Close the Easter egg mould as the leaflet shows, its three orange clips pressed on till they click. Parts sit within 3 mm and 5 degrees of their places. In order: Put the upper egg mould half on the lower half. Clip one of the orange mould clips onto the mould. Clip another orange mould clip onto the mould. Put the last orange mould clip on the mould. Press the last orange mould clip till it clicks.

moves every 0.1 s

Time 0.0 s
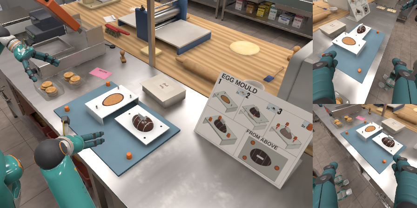C541 R432659394498564577600494508126t500425646i512574647m488574647e456682312 L372659498576558470466496406126t500575645i512426647m488426647e279681499

hold
B501498498
B503492494
B506483488
B508476482
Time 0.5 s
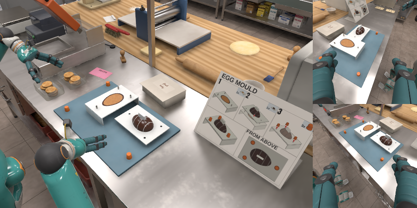C541 R434659391499565576600494506126t500425646i512574647m488574647e458682307 L376659496576557468464496407126t500575645i512426647m488426647e285681498

B509471478
B510469476
B511468476
B510471478
B508476481
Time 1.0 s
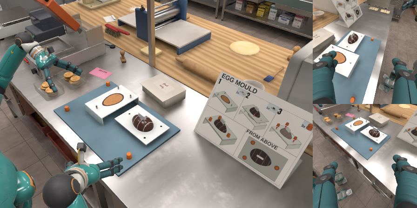C541 R449659369506564576600494498126t500425646i512574647m488574647e464682285 L401659479572558462456496410126t500575645i512426647m488426647e308681490

B506483486
B503491493
hold
hold
hold
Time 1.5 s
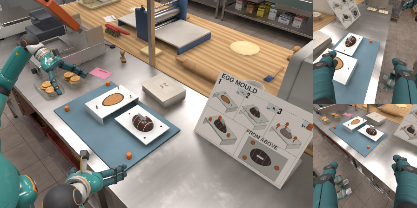C541 R453659363508564576600494495126t500425646i512574647m488574647e466682279 L407659475571558460454496411126t500575645i512426647m488426647e315681488

hold
hold
hold
hold
L512506500500502500500t500496500i500504500m500504500
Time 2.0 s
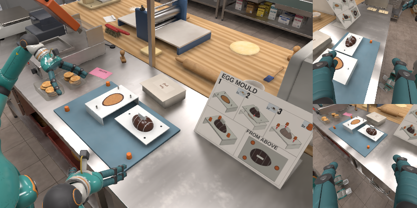C541 R453659363508564576600494495126t500425646i512574647m488574647e466682279 L407659475571558460454496411126t500575645i512426647m488426647e315681488

L525512499500505500500t500488500i500512500m500512500
L537517499501507501500t500488500i500512500m500512500
L543520499502507502500t500490500i500511500m500511500
L543520499502507502500t500493500i500511500m500511500
L540518499503506502500t500494500i500511500m500511500
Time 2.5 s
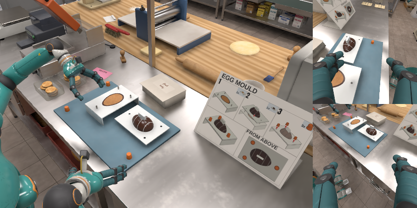C541 R453659363508564576600494495126t500425646i512574647m488574647e466682279 L426668474564561454444496417102t500561646i512442647m488442647e324672491

L537516499504505503500t500494500i500511500m500511500
L536514500504504504500t500494500i500511500m500511500e537491505
L536513500504504504500t500493500i500511500m500511500e545507504
L540513498506505505500t500492500i500511500m500511500e554512501
L544514496508505507500t500491500i500512500m500512500
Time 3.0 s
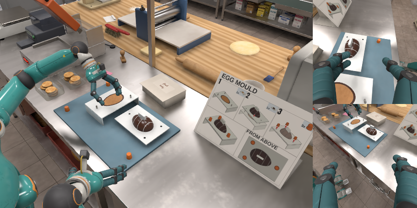C541 R453659363508564576600494495126t500425646i512574647m488574647e466682279 L448677474553571454436498423073t500550646i512460647m488460647e346669493

L548513493510505508500t500491500i500511500m500511500
L550513492511506510500t500491500i500505500m500505500
L549510492512506510500t500492500i500504500m500504500
L545508491511505510500t500489500
L534506492509504508500t500493499i500509499m500509499
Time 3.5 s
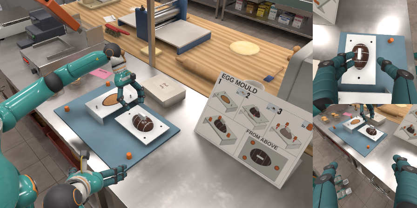C541 R453659363508564576600494495126t500425646i512574647m488574647e466682278 L472684469534587464428499431050t500536646i512468647m488468647e382666483

L523504494507503505500t500497500i500501500m500501500
L512502498504501503500t500493499i500504499m500504499
L504501500502500501500t500498500i500497500m500497500
hold
hold
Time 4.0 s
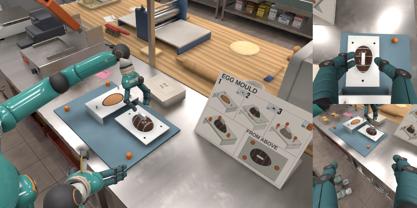C541 R453659363508564576600494495126t500425646i512574647m488574647e466682278 L476685468530590468427500432044t500531645i512470646m488470646e391662478

L500501500t500499500i500501500m500501500
L501506500500499500500t500495500i500505500m500505500
L502512501500498500500
L502519501t500495500i500505500m500505500
L501523501499499500500t500495500i500505500m500505500
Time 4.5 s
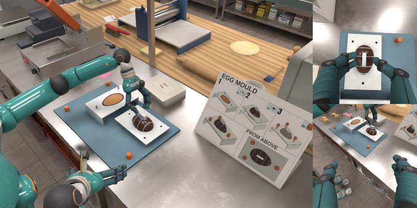C541 R453659363508564576600494495126t500425646i512574647m488574647e466682278 L477689469531590469428500431035t500527645i512474646m488474646e390665478

L501523501499499500500t500495500i500505500m500505500
L501520501t500495500i500505500m500505500
L500514500t500495500i500505500m500505500
L500509499t500495500i500505500m500505500
L500504500t500495500i500505500m500505500
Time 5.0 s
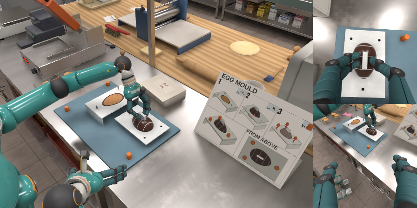C541 R453659363508564576600494495126t500425646i512574647m488574647e466682278 L477698469531590468429500430021t500519645i512481646m488481646e389670479

Lt500495500i500505500m500505500
Lt500495500i500505500m500505500
Lt500495500i500505500m500505500
Lt500495500i500505500m500505500
Lt500501500i500505500m500502500
Lt500489495i500508497m500508497
Lt500478488i500516492m500517492
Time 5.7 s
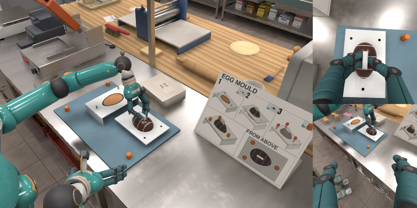C541 R453659363508564576600494495126t500425646i512574647m488574647e466682278 L477699469531590468429500430007t500513645i512489647m488488647e389670479

Lt500469481i500523488m500523488
Li500522488
L499497500i500523488
L499488500t500471483m500523489
L499477501500499500500
L497472502500494499500
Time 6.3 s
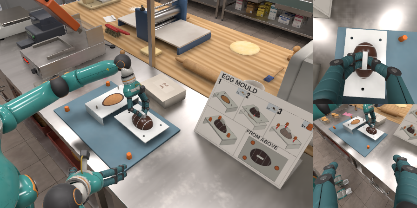C541 R453659363508564576600494495126t500425646i512574647m488574647e466682278 L477695469531590468429500430005t500511645i512489646m488489646e389668479

L495473503500489500500
L494479504500485500500
L494483504500483500500
L493487504500482500500
L493487505500481500500
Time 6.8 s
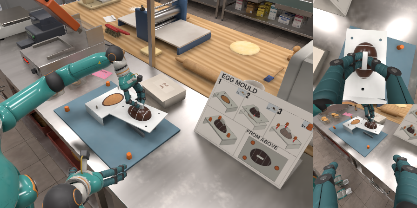C541 R453659363508564576600494495126t500425646i512574647m488574647e466682278 L474685471539590478451500413005t500511645i512489646m488489646e384664482

L491489505500481500500
L491490506500481500500
L491491507500481500500
L490492507500482500500
L489494507500482500500
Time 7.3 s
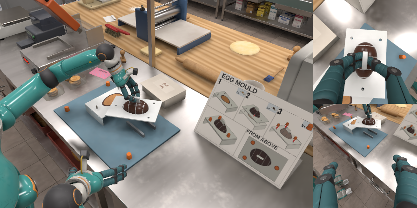C541 R453659363508564576600494495126t500425646i512574647m488574647e466682278 L470680475544590493484500401005t500511645i512489646m488489646e377661486

L489495508500481500500
L489496508500481500500
L489497508500481500500
L489498507500482500500
L489498508500481500500
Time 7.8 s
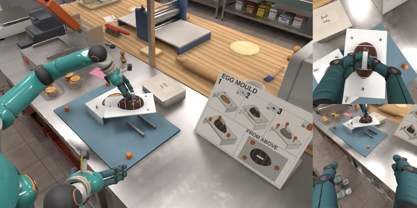C541 R453659363508564576600494495126t500425646i512574647m488574647e466682278 L464678480544589509519500402005t500511645i512489646m488489646e372659488

L489499508500481500500
L490500508500482500500
L490501508500481500500
L490502508500481500500
L490503507500482500500e499504501
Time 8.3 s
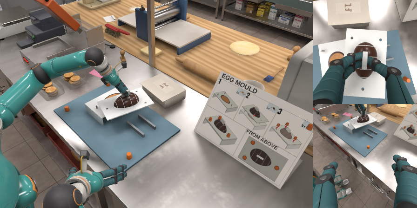C541 R453659363508564576600494495126t500425646i512574647m488574647e466682278 L459679484540589522549500413005t500511645i512489646m488489646e370658488

L491503507500483500500e502504500
L493503505500486500500e501501500
L495500503501490500500
L497501501500494500500t500472484m500524488
hold
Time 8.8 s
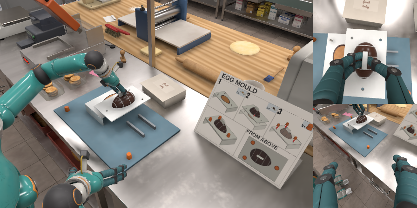C541 R453659363508564576600494495126t500425646i512574647m488574647e466682279 L455681487533589532570499429005t500511645i512489646m488489646e370659488

L499499500
L499499500
hold
hold
L494499506501500501500
L487500514
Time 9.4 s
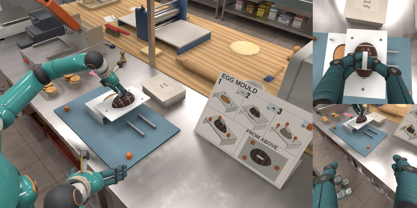C541 R453659363508564576600494495126t500425646i512574647m488574647e466682279 L454681488532589532570500429005t500512645i512489646m488489646e369659489

L479501521500499501500
L475502526500499502500
L475503527500499502500
L477504524501499502500
L484504517
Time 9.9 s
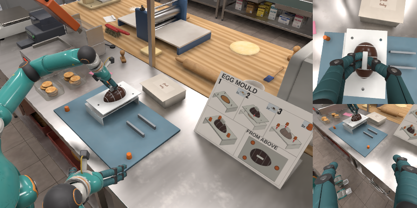C541 R453659363508564576600494495126t500425646i512574647m488574647e466682279 L442684502529590533571503430005t500512645i512489646m488489646e356657492

L490504510
L496506504
L498507501
L500507499
L500508499
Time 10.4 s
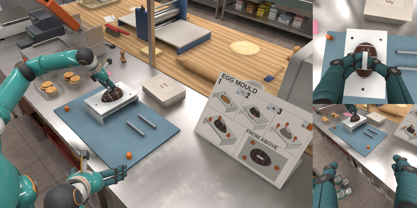C541 R453659363508564576600494495126t500425646i512574647m488574647e466682279 L439687505529590533571503430005t500512645i512489646m488489646e352657492

L500508499
L499507500
L499506500
L500505500
L500502499
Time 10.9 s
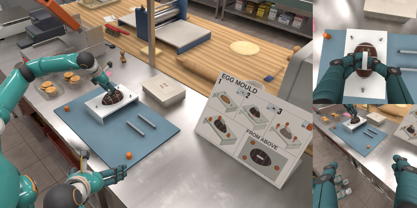C541 R453659363508564576600494495126t500425646i512574647m488574647e466682279 L439691505529590534572503430005t500511645i512489646m488489646e351658492

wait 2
L500502500t500479489i500518491m500519491
L500501500t500493497i500506497m500507497
Lt500501500i500499500m500499500
Lt500502500i500498500m500498500
Lt500503500i500497500m500497500
L500499500t500504500i500496500m500496500
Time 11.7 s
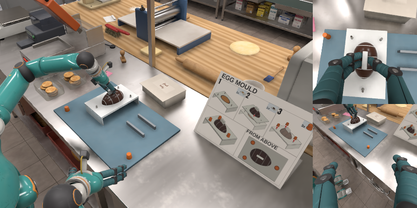C541 R453659363508564576600494495126t500425646i512574647m488574647e466682279 L439691505529590534571503430011t500514645i512486646m488486647e351658492

L500489500t500513500i500488500m500488500
L498480500t500516500i500484500m500484500
L487479498499499501500
L474484496
L462495495499498501500t500503500
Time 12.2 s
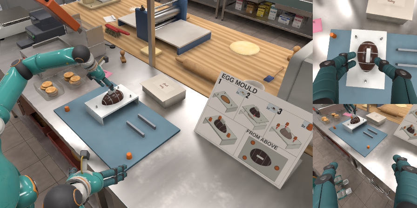C541 R453659363508564576600494495126t500425646i512574647m488574647e466682279 L434684504528590533572503431043t500531645i512471646m488470647e347654492

L454507494498498501500
L453515492498498501500
L454519492498498501500
L455521492497498501500
L455522493497499501500e461455466
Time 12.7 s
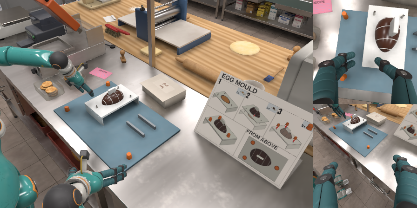C541 R453659363508564576600494495126t500425646i512574647m488574647e466682279 L409691500525591532575502434045t500532645i512469646m488469647e320634482

L456523493497499501500
L457523493497498501500
L458523494498498501500
L461520494498498501500
L470514495
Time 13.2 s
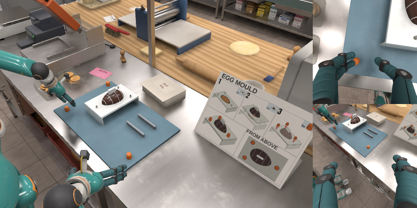C541 R453659363508564576600494495126t500425646i512574647m488574647e466682278 L386703497523593529577501436045t500532645i512469646m488469647e306619466

L480509497
L490505499
hold
hold
hold
L502507504499500500500t500493500i500508500m500508500
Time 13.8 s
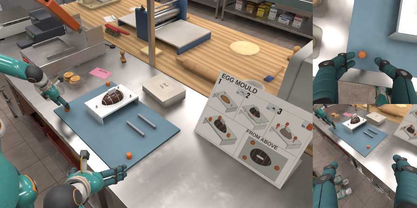C541 R453659363508564576600494495126t500425646i512574647m488574647e466682278 L381706496523593529577501436045t500532645i512469646m488469647e304617462

L503514508t500489500i500512500m500512500
L502517508499499500500t500489500i500512500m500512500
L501516504t500489500i500512500m500512500
L500510501t500497499i500503499m500503499
L500505500t500488496i500510497m500510497
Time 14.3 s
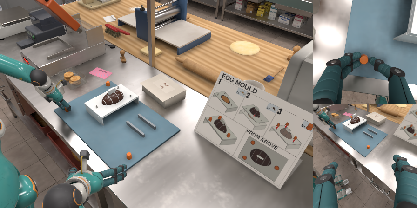C541 R453659363508564576600494495126t500425646i512574647m488574647e466682278 L382713499523593527577500437018t500519645i512483647m488483647e307619467

Lt500498500i500501500m500501500
Lt500490497i500509498m500509498
Lt500481491i500517493m500516493
Lt500475487i500521491m500520491
Lt500479489i500518492m500517492
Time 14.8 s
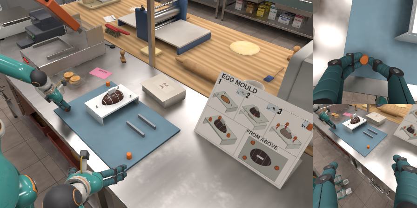C541 R453659363508564576600494495126t500425646i512574647m488574647e466682278 L382713499523593527577500437010t500514644i512486646m488487646e307619467

Lt500481491i500517493m500516493
Lt500482492i500516494m500515494
Lt500483493i500515494
L500499500t500484493m500514495
L503490499t500485493i500514494m500513495
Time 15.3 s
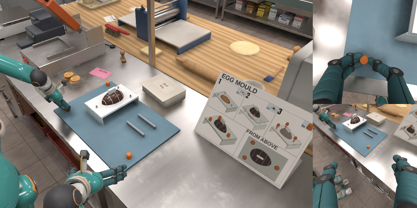C541 R453659363508564576600494495126t500425646i512574647m488574647e466682278 L382713499523593527577500437010t500514644i512486646m488487646e307619467

L508480497500500501500t500486494i500513495
L520473493m500511495
L532472490500501502500t500487495i500512496m500510496e510514517
L539473488t500488495e519523527
L543475486500500502500i500511496
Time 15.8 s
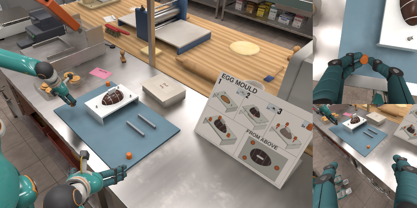C541 R453659363508564576600494495126t500425646i512574647m488574647e466682279 L394700494521594527577501436011t500515644i512486646m488487646e311624473

L544478486t500489495m500509496
L543485486501500502500i500510496m500508497
L537491488t500490496
L528498492
L516500495
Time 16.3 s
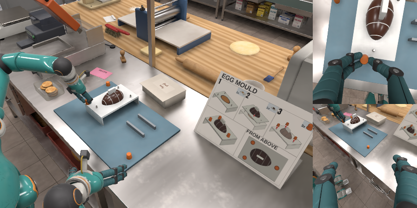C541 R453659363508564576600494495126t500425646i512574647m488574647e466682279 L415693487518595527577504436011t500515644i512486646m488487646e333648490

L506501497i500509496
L501501499
Lm500507497
hold
L500500500
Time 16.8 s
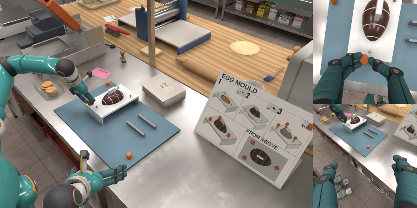C541 R453659363508564576600494495126t500425646i512574647m488574647e466682279 L416693486518594528577504436011t500515644i512486646m488487646e335650491

L501500500
L508500502499500500500t500489495i500510496m500509496
L515501503498500500500
L515503503498500499500
L511505502m500509497
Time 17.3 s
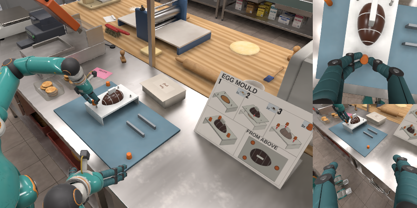C541 R453659363508564576600494495126t500425646i512574647m488574647e466682279 L422694487519595525577502436011t500515644i512486646m488487646e340654492

L506506501t500488495i500511496
L502507501
L500509501
L500510500
L500510499
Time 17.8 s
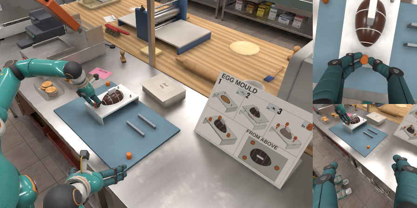C541 R453659363508564576600494495126t500425646i512574647m488574647e466682279 L423699488519595525577502436011t500515644i512486646m488487646e341656492

L500511500499500500500
L500511500
L500512500
L500512500
L500511500
Lt500487495m500511496
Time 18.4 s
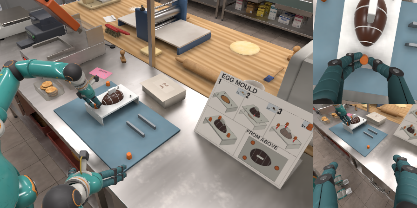C541 R453659363508564576600494495126t500425646i512574647m488574647e466682279 L423700488520595526577501436010t500514644i512486646m488487646e340657492

L500511500499500501500
L500510500i500512496m500512496
L500505500
L500501500
L500499500
L500498500
hold
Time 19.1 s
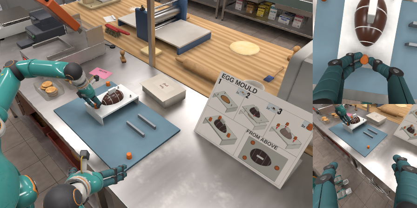C541 R453659363508564576600494495126t500425646i512574647m488574647e466682279 L423700488519595525577502436011t500515644i512486646m488487646e341657492

Lt500487495i500510496m500509496
Lt500488495
Lt500489496i500509497m500508497
Lt500492497i500507498m500506498
Lt500497499i500502499m500502499
L500500500t500501500i500499500m500499500
Lt500502500i500498500m500498500
L500499500t500503500i500497500m500497500
L501490500500501500500t500504500i500496500m500496500
L502482497500502500500t500512501i500487500m500485500
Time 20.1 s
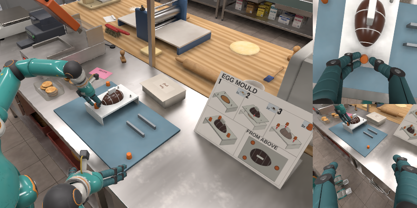C541 R453659363508564576600494495126t500425646i512574647m488574647e466682279 L423697488519595525576501436020t500519645i512482647m488483647e341656492

L509483485501505500500t500513501i500486500m500485500
L518489473501509499500i500489500
L525497464501512499500m500495500
L526502460501513499500
L527506458501513498500t500501500
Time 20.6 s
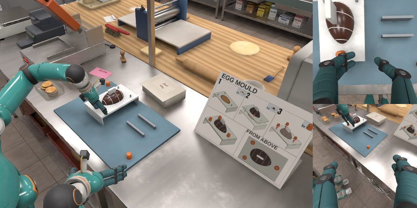C541 R453659363508564576600494495126t500425646i512574647m488574647e466682279 L433693473524594523565502424044t500531646i512469647m488469647e355661492

L527507458501512498500
L527509458500513498500t500501500e536505491
L527510459500513498500e533500490
L527510460500513498500e534504488
L527511459500513498500
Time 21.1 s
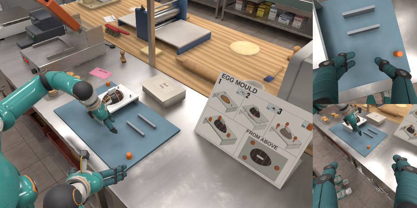C541 R453659363508564576600494495126t500425646i512574647m488574647e466682279 L447698450532593517545501411045t500532646i512469647m488469647e375665487

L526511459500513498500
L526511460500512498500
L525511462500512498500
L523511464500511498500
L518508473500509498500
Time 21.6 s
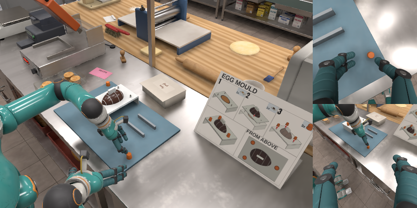C541 R453659363508564576600494495126t500425646i512574647m488574647e466682279 L462705427538592509522501402045t500532646i512469647m488469647e392671477

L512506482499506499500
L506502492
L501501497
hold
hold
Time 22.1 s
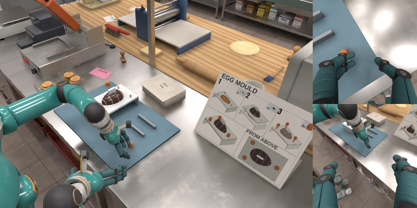C541 R453659363508564576600494495126t500425646i512574647m488574647e466682279 L464706424539592507519500402045t500532646i512469647m488469647e395672474

hold
hold
hold
L501499510
L501498521501501500500
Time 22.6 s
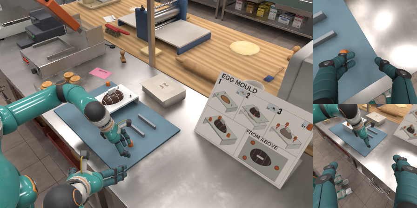C541 R453659363508564576600494495126t500425646i512574647m488574647e466682279 L465705425539592507519500402045t500532646i512469647m488469647e395672475

L501498530
L502498532
L502501526500500499500
L501503517
L501503508
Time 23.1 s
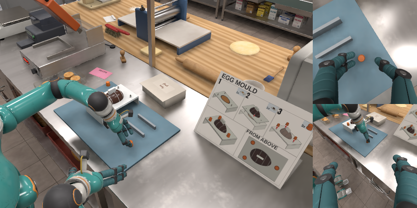C541 R453659363508564576600494495126t500425646i512574647m488574647e466682279 L465706440540591508518500402045t500532646i512469647m488469647e387671481

hold
L500500500
hold
L500501500t500495500i500505500m500504500
L500508501t500487500i500512500m500512500
L499515502499500500500i500513500m500512500
L499518502t500487500i500513500m500512500
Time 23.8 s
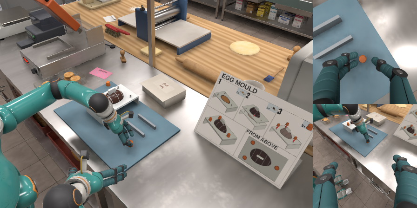C541 R453659363508564576600494495126t500425646i512574647m488574647e466682279 L465709440540591507518500402027t500522646i512478647m488478647e385673481

L500517502t500496499i500504499m500503499
L500512500t500486494i500511496m500510496
L500506500t500497499i500502499m500502499
Lt500490497i500508498m500508499
L500501500t500484493i500514495m500512496
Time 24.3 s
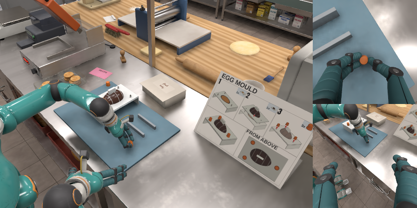C541 R453659363508564576600494495126t500425646i512574647m488574647e466682279 L465714441540591507518500402012t500514644i512485646m488485646e384676482

Lt500478489i500519492m500517493
Lt500480490i500517493m500516494
Lt500482492i500515494m500514495
Lt500483492m500513495
Lt500484493i500513495m500512496
hold
L500500501t500485494m500511496
L499492505i500512496
L498483512t500486494
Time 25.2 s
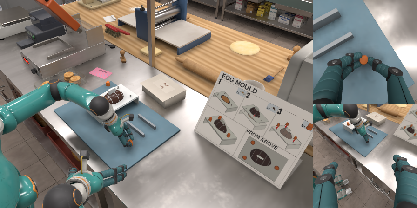C541 R453659363508564576600494495126t500425646i512574647m488574647e466682279 L465712442540591507518500402011t500514645i512486646m488485646e384675482

L497476525m500510496
L495476537t500487494i500511495
L493477544t500488495i500511496m500509497
L493479547i500510496
L493481548
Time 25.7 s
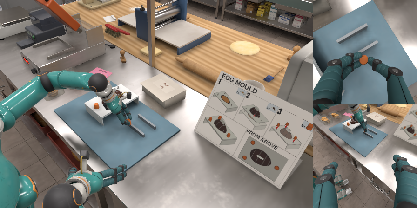C541 R453659363508564576600494495126t500425646i512574647m488574647e466682279 L462699463540591507518499402011t500514645i512486646m488485646e374667487

L493483548t500489495
L493485548m500509497
L493486549
L493488549
L494491549
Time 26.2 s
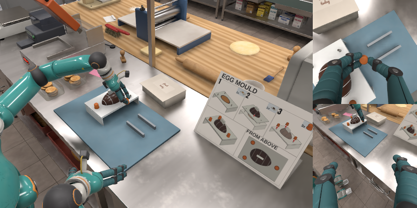C541 R453659363508564576600494495126t500425646i512574647m488574647e466682279 L458692490540591507518499402011t500514645i512486646m488485646e365662490

L493495549
L493499548
L495504538
L497507527
L498506514
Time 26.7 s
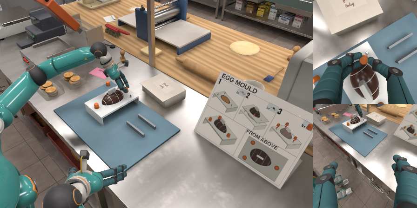C541 R453659363508564576600494495126t500425646i512574647m488574647e466682279 L455693510540592507518499402011t500514645i512486646m488485646e363662491

L499503505
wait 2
L500500500
hold
L501500500
L507500497501500501500
L513500493
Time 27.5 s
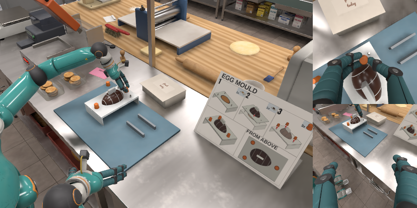C541 R453659363508564576600494495126t500425646i512574647m488574647e466682279 L456693511539592508518500402011t500514645i512486646m488485646e364662490

L514502492500500502500
L510505495500500502500
L506507497
L502508499
L500509500
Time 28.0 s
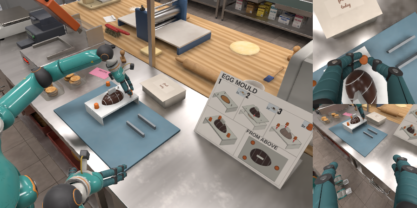C541 R453659363508564576600494495126t500425646i512574647m488574647e466682279 L461695508537592508518501402011t500514645i512486646m488485646e369663489

L500510500
L500511500
L500511500
L500511500
L500512500
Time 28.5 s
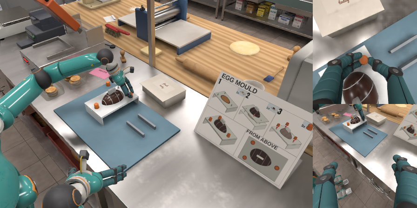C541 R453659363508564576600494495126t500425646i512574647m488574647e466682279 L461700508538592508518501402011t500514644i512486646m488485646e368665489

L500512500t500488495m500510496
Lt500487495i500511496m500511496
Lt500486495i500512496m500512496
Lt500485494i500513495m500513495
hold
L500505501
L500501501
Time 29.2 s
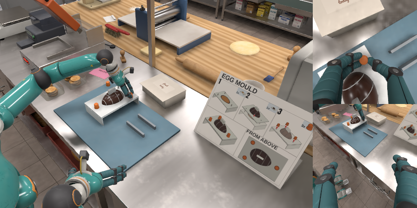C541 R453659363508564576600494495126t500425646i512574647m488574647e466682279 L461700508539592508518501402011t500514644i512486645m488485645e367665490

L500499500
L500498500
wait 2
Lt500489496i500509497m500509497
L500500500t500496499i500503499m500503499
Lt500501500i500499500m500499500
L500499500t500502500i500498500m500498500
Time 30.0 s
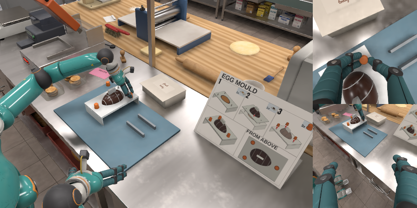C541 R453659363508564576600494495126t500425646i512574647m488574647e466682279 L460700508537592508518501402014t500515645i512484646m488484646e368665489

L500490501500499500500t500503500i500497500m500497500
L497481504500497500500t500504500i500496500m500496500
L487481514501492500500t500514500i500488500m500488500
L477487526500487499500t500514500i500487500m500488500
L469496535500484499500
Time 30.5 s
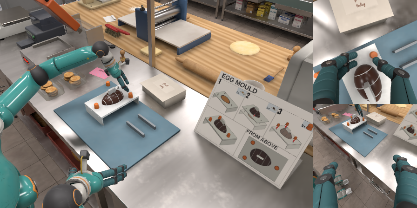C541 R453659363508564576600494495126t500425646i512574647m488574647e466682279 L454692516537592513532501405039t500529645i512473646m488473646e364661490

L466503539500483499500t500505500
L466507539500483499500m500497500
L467510538500482499500
L467513537501482499500
L468516537501483499500
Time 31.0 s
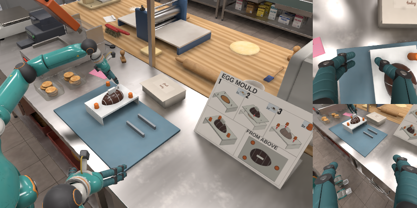C541 R453659363508564576600494495126t500425646i512574647m488574647e466682279 L437696535533591524558500419045t500532645i512470646m488469646e351660492

L469518536501483499500
L472520532501484499500
L480517523501488499500
L487513515500492500500
L494508507500496500500
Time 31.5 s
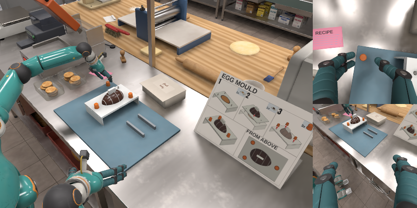C541 R453659363508564576600494495126t500425646i512574647m488574647e466682279 L424705550527590533577500436045t500532645i512469646m488469646e344660493

hold
hold
hold
L501507501t500492500i500508500m500507500
L502515501t500488500i500511500m500511500
L502519501t500488500i500511500
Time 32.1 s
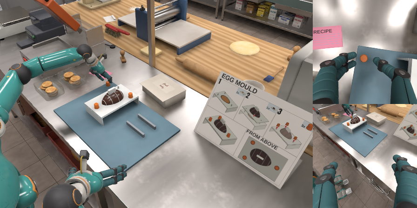C541 R453659363508564576600494495126t500425646i512574647m488574647e466682279 L424708551528590533577500436039t500528645i512473646m488472646e344662493

L502516501t500489500i500511500m500511500
L501510500t500495500i500504500m500509500
L500505500t500496500i500504500m500504500
L500502500t500498500i500504500m500504500
Lt500493498i500505499m500503499
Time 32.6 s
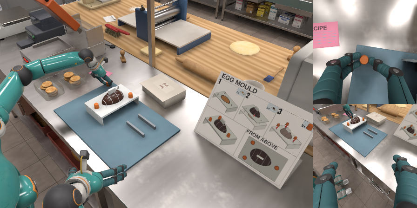C541 R453659363508564576600494495126t500425646i512574647m488574647e466682279 L425714551528590533577500436015t500516646i512484646m488484646e345664493

Lt500488495i500508497m500507497
Lm500507497
Lt500488495i500509497m500509497
Lt500489496m500508498
hold
L500500500
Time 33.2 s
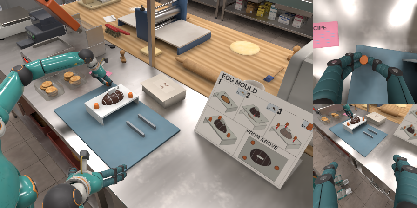C541 R453659363508564576600494495126t500425646i512574647m488574647e466682279 L425714551528590533577500436012t500514645i512485646m488485646e345664493

L500499500
L501491498500499501500
L503482495500498501500t500491496i500508497m500507497
L507474485500496500500
L511470476500495500500t500491497i500507498m500507498
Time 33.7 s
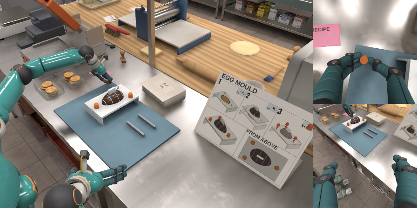C541 R453659363508564576600494495126t500425646i512574647m488574647e466682279 L426707548526590534579500439012t500514645i512485646m488485646e345661493

L514471469500494500500
L516474466500494500500t500490496i500508497
L517478464500494501500
L516483465500494501500t500491496i500507497
L514491470500495500500t500492497
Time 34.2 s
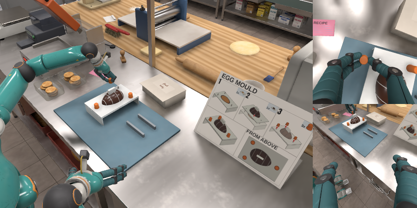C541 R453659363508564576600494495126t500425646i512574647m488574647e466682279 L434694530522590537585501448012t500514645i512485646m488485646e351658492

L511497477500497500500
L507501487i500507498m500506498
L503501495499499500500
hold
hold
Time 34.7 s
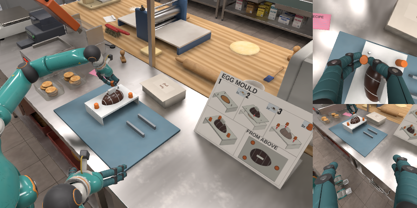C541 R453659363508564576600494495126t500425646i512574647m488574647e466682279 L438693523521591537587500451012t500514645i512485646m488485646e354659492

hold
L507501503t500493497i500506498
L514502506499500501500
L515504506498500501500
L511505504
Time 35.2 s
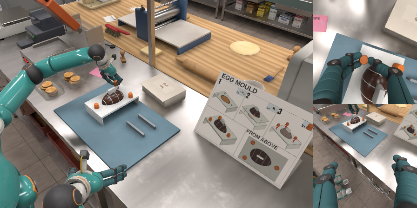C541 R453659363508564576600494495126t500425646i512574647m488574647e466682279 L441694525520591536587500451012t500514645i512485646m488485646e360661491

L506506502
L502507501
L500509500
L500510500
L500511500
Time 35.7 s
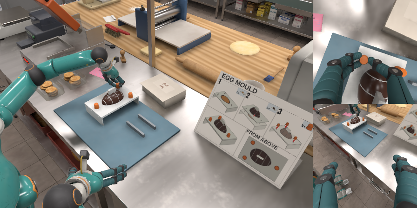C541 R453659363508564576600494495126t500425646i512574647m488574647e466682279 L444698525520591535587500451012t500514645i512485646m488485646e361662491

L500511500
L500511500
L500513500t500492497i500507498m500507498
L500513500t500491496i500508497m500508497
L500513500t500489495
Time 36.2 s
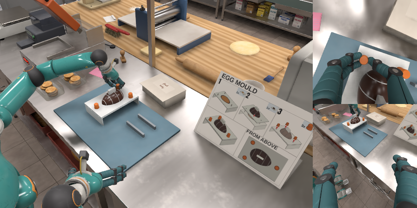C541 R453659363508564576600494495126t500425646i512574647m488574647e466682279 L444700525521591536587500451011t500514644i512486646m488485645e360663491

Lt500488495i500509497m500509497
Lt500485494i500511496m500511497
L500511500t500482492i500513495m500513496
L500506500i500514495
L500501500
L500498500i500513495
L500498500t500484493
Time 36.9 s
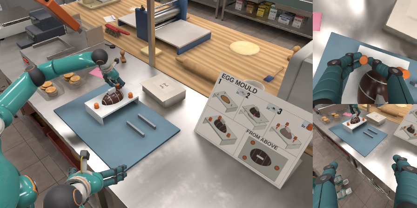C541 R453659363508564576600494495126t500425646i512574647m488574647e466682279 L444700525520591535587500451011t500513644i512485646m488485646e360663491

L500498500
Lt500485494i500512496m500512496
Lt500486494m500511496
Li500511496
Lt500488495i500510496m500510496
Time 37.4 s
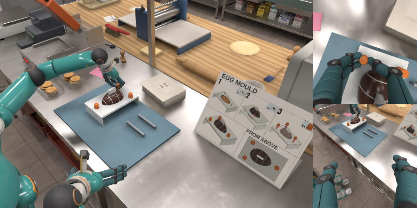C541 R453659363508564576600494495126t500425646i512574647m488574647e466682279 L444699525520591535587500451011t500513644i512485646m488485646e360663491

L500496500t500489496m500509497
L500492500i500509497
L500492500t500490496m500508497
L500495500i500508497
L500499500m500507497
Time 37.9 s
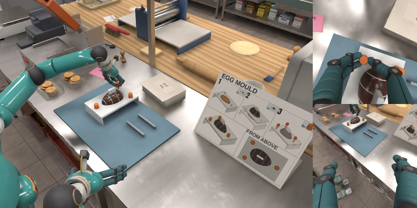C541 R453659363508564576600494495126t500425646i512574647m488574647e466682279 L444696525520591535587500451011t500514645i512485646m488485646e361662491

L500503500t500491496
L500507500i500507497
L500509500m500507498
L500511500
L500513500
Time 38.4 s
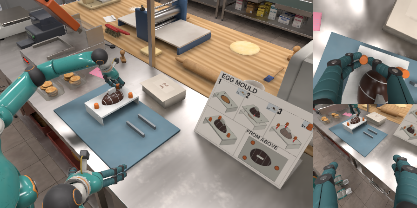C541 R453659363508564576600494495126t500425646i512574647m488574647e466682279 L444700525520591535587500451012t500514645i512485646m488485646e360663491

L500514500t500490496i500509497m500508497
L500517500t500489496m500509497
L500518500t500488495i500510497
Lt500486494i500511496m500511497
Lt500485494
Lt500485493i500512496m500512497
L500515500t500484493
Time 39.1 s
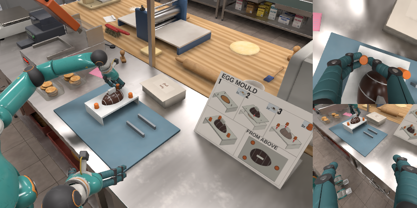C541 R453659363508564576600494495126t500425646i512574647m488574647e466682279 L444701525521591537587500451011t500513644i512485646m488485645e360663491

L500508500
L500501500
L500499500
L500498500
Lt500486494
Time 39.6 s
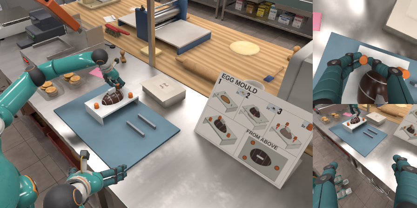C541 R453659363508564576600494495126t500425646i512574647m488574647e466682279 L444700525520591535587500451011t500513644i512485646m488485646e361663491

L500499500t500487494m500511496
Lt500488495i500511496m500510496
Li500510496
Lt500491497i500508498m500507498
L500501500t500497499i500503499m500502499
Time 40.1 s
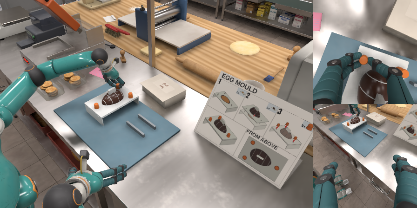C541 R453659363508564576600494495126t500425646i512574647m488574647e466682279 L444700525520591535587500451011t500513645i512485646m488485646e360663491

L500502500499500500500t500501500i500499500m500499500
L500501500497500501500t500502500i500498500m500498500
L500500501495500503500t500503500i500497500m500497500
L501499502492500505500t500503500i500496500m500496500
L501499502489500507500t500503499
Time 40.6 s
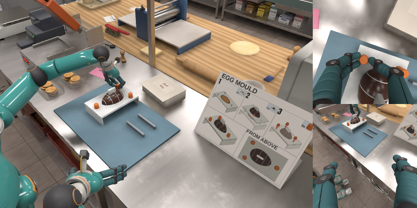C541 R453659363508564576600494495126t500425646i512574647m488574647e466682279 L443700525517594530587500451017t500517645i512482647m488483646e364663490

L502499501489500507500t500503500
L502500501491501505500t500503500
L500501500495500503500t500503501
L500500500498500501500m500499500
hold
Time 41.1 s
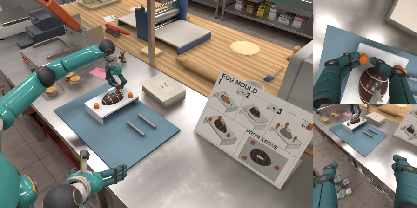C541 R453659363508564576600494495126t500425646i512574647m488574647e466682279 L444699526509598515587500450024t500521645i512480647m488480646e373662488

L500500500
Lt500496500i500504500m500503500
Lt500495500i500505500m500504500
L500501501500499500500t500495500i500505500
Lt500495500i500505500m500504500
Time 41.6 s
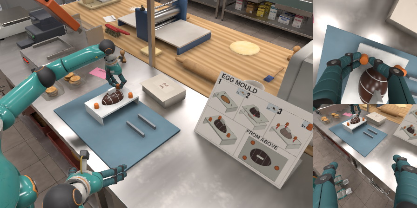C541 R453659363508564576600494495126t500425646i512574647m488574647e466682279 L444700526509598515587500451017t500517646i512484647m488482646e373662488

Lt500496500i500504500m500504500
Lt500499500i500501500
Lt500498499i500502499m500501500
L500504500t500489495i500509496m500506497
L500508499t500481491i500515494m500512495
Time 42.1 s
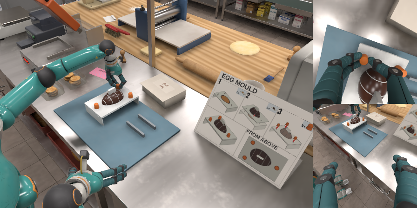C541 R453659363508564576600494495126t500425646i512574647m488574647e466682279 L444700526509598515587500451011t500514645i512486646m488485646e373662488

L500511500t500480490i500516493m500514494
L500513500t500481491i500515494m500513495
L500513500t500481491i500516494m500513495
Lt500480490m500515494
Lt500479490i500517493
hold
L500511500t500478489i500518493m500516494
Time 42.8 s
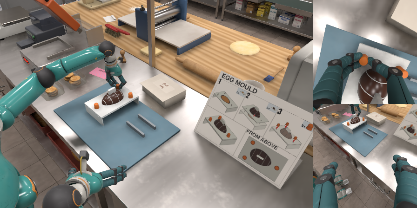C541 R453659363508564576600494495126t500425646i512574647m488574647e466682279 L444701526509598516587500451010t500513644i512486646m488486645e372662488

L500506500
L500501500
L500499500
L500499500
L500499500500500500500t500479490i500518493
hold
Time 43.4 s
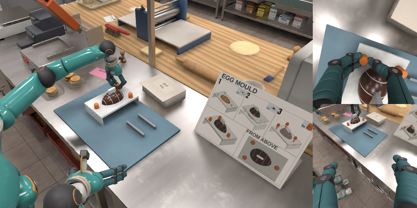C541 R453659363508564576600494495126t500425646i512574647m488574647e466682279 L444700526508598515587500451010t500513644i512486646m488486645e373662488

L500499500t500480490i500517493m500514494
hold
Lt500481491i500516494m500513495
Lt500482491i500515494
Lt500482492m500512495
L499498500t500483492
hold
Li500514494m500511496
L500499500t500483492
hold
Lt500491496i500507497m500506498
Lt500501500i500501500m500501500
L500500500t500502500i500499500m500499500
Lt500502500i500497500m500497500
L500495500t500503500i500496500m500496500
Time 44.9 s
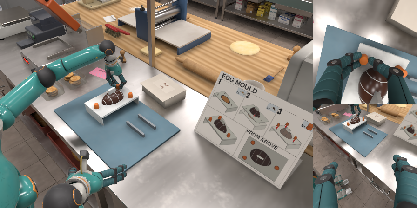C541 R453659363508564576600494495126t500425646i512574647m488574647e466682279 L444700526509598515587500451015t500516645i512484647m488484646e373662488

L500485500t500508500i500491500m500491500
L497476496t500515500i500486500m500484500
L491471490m500488500
L484469483
L478468478
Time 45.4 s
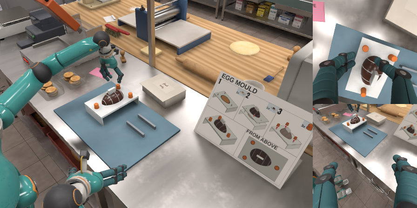C541 R453659363508564576600494495126t500425646i512574647m488574647e466682279 L439686520509598515587500451044t500531645i512470647m488469646e370657488

L475468475500500501500e474480505
L474468473e472474503
L474471472e472477501
Re498499498 L474473472e473479500
L477482475e477484499
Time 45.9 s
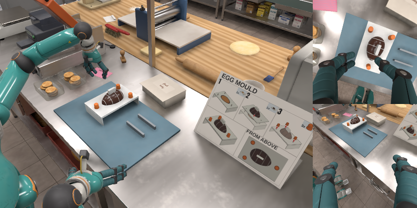C541 R453659363508564576600494495126t500425646i512574647m488574647e466681278 L425670506509598516587500451045t500532645i512469647m488469646e355645490

L483490481
L490494489
L496498496
L499500499
hold
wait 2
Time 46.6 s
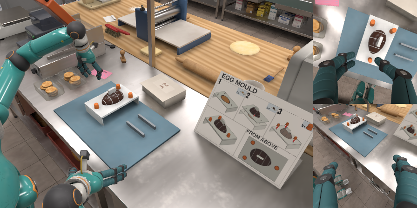C541 R453659363508564576600494495126t500425646i512574647m488574647e466682279 L422668502508599515587500451045t500532645i512469647m488469646e350643490

hold
L501501500
hold
hold
hold
hold
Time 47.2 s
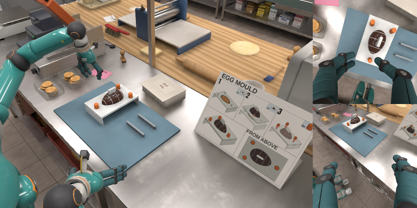C541 R453659363508564576600494495126t500425646i512574647m488574647e466682279 L422668502508599515587500451045t500532645i512469647m488469646e350643490

hold
hold
hold
hold
hold
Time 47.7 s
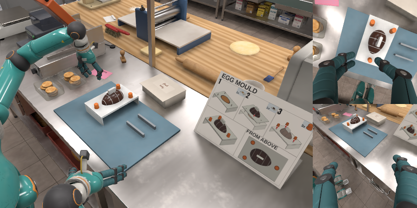C541 R453659363508564576600494495126t500425646i512574647m488574647e466682279 L422668502508599515587500451045t500532645i512469647m488469646e350643490

done
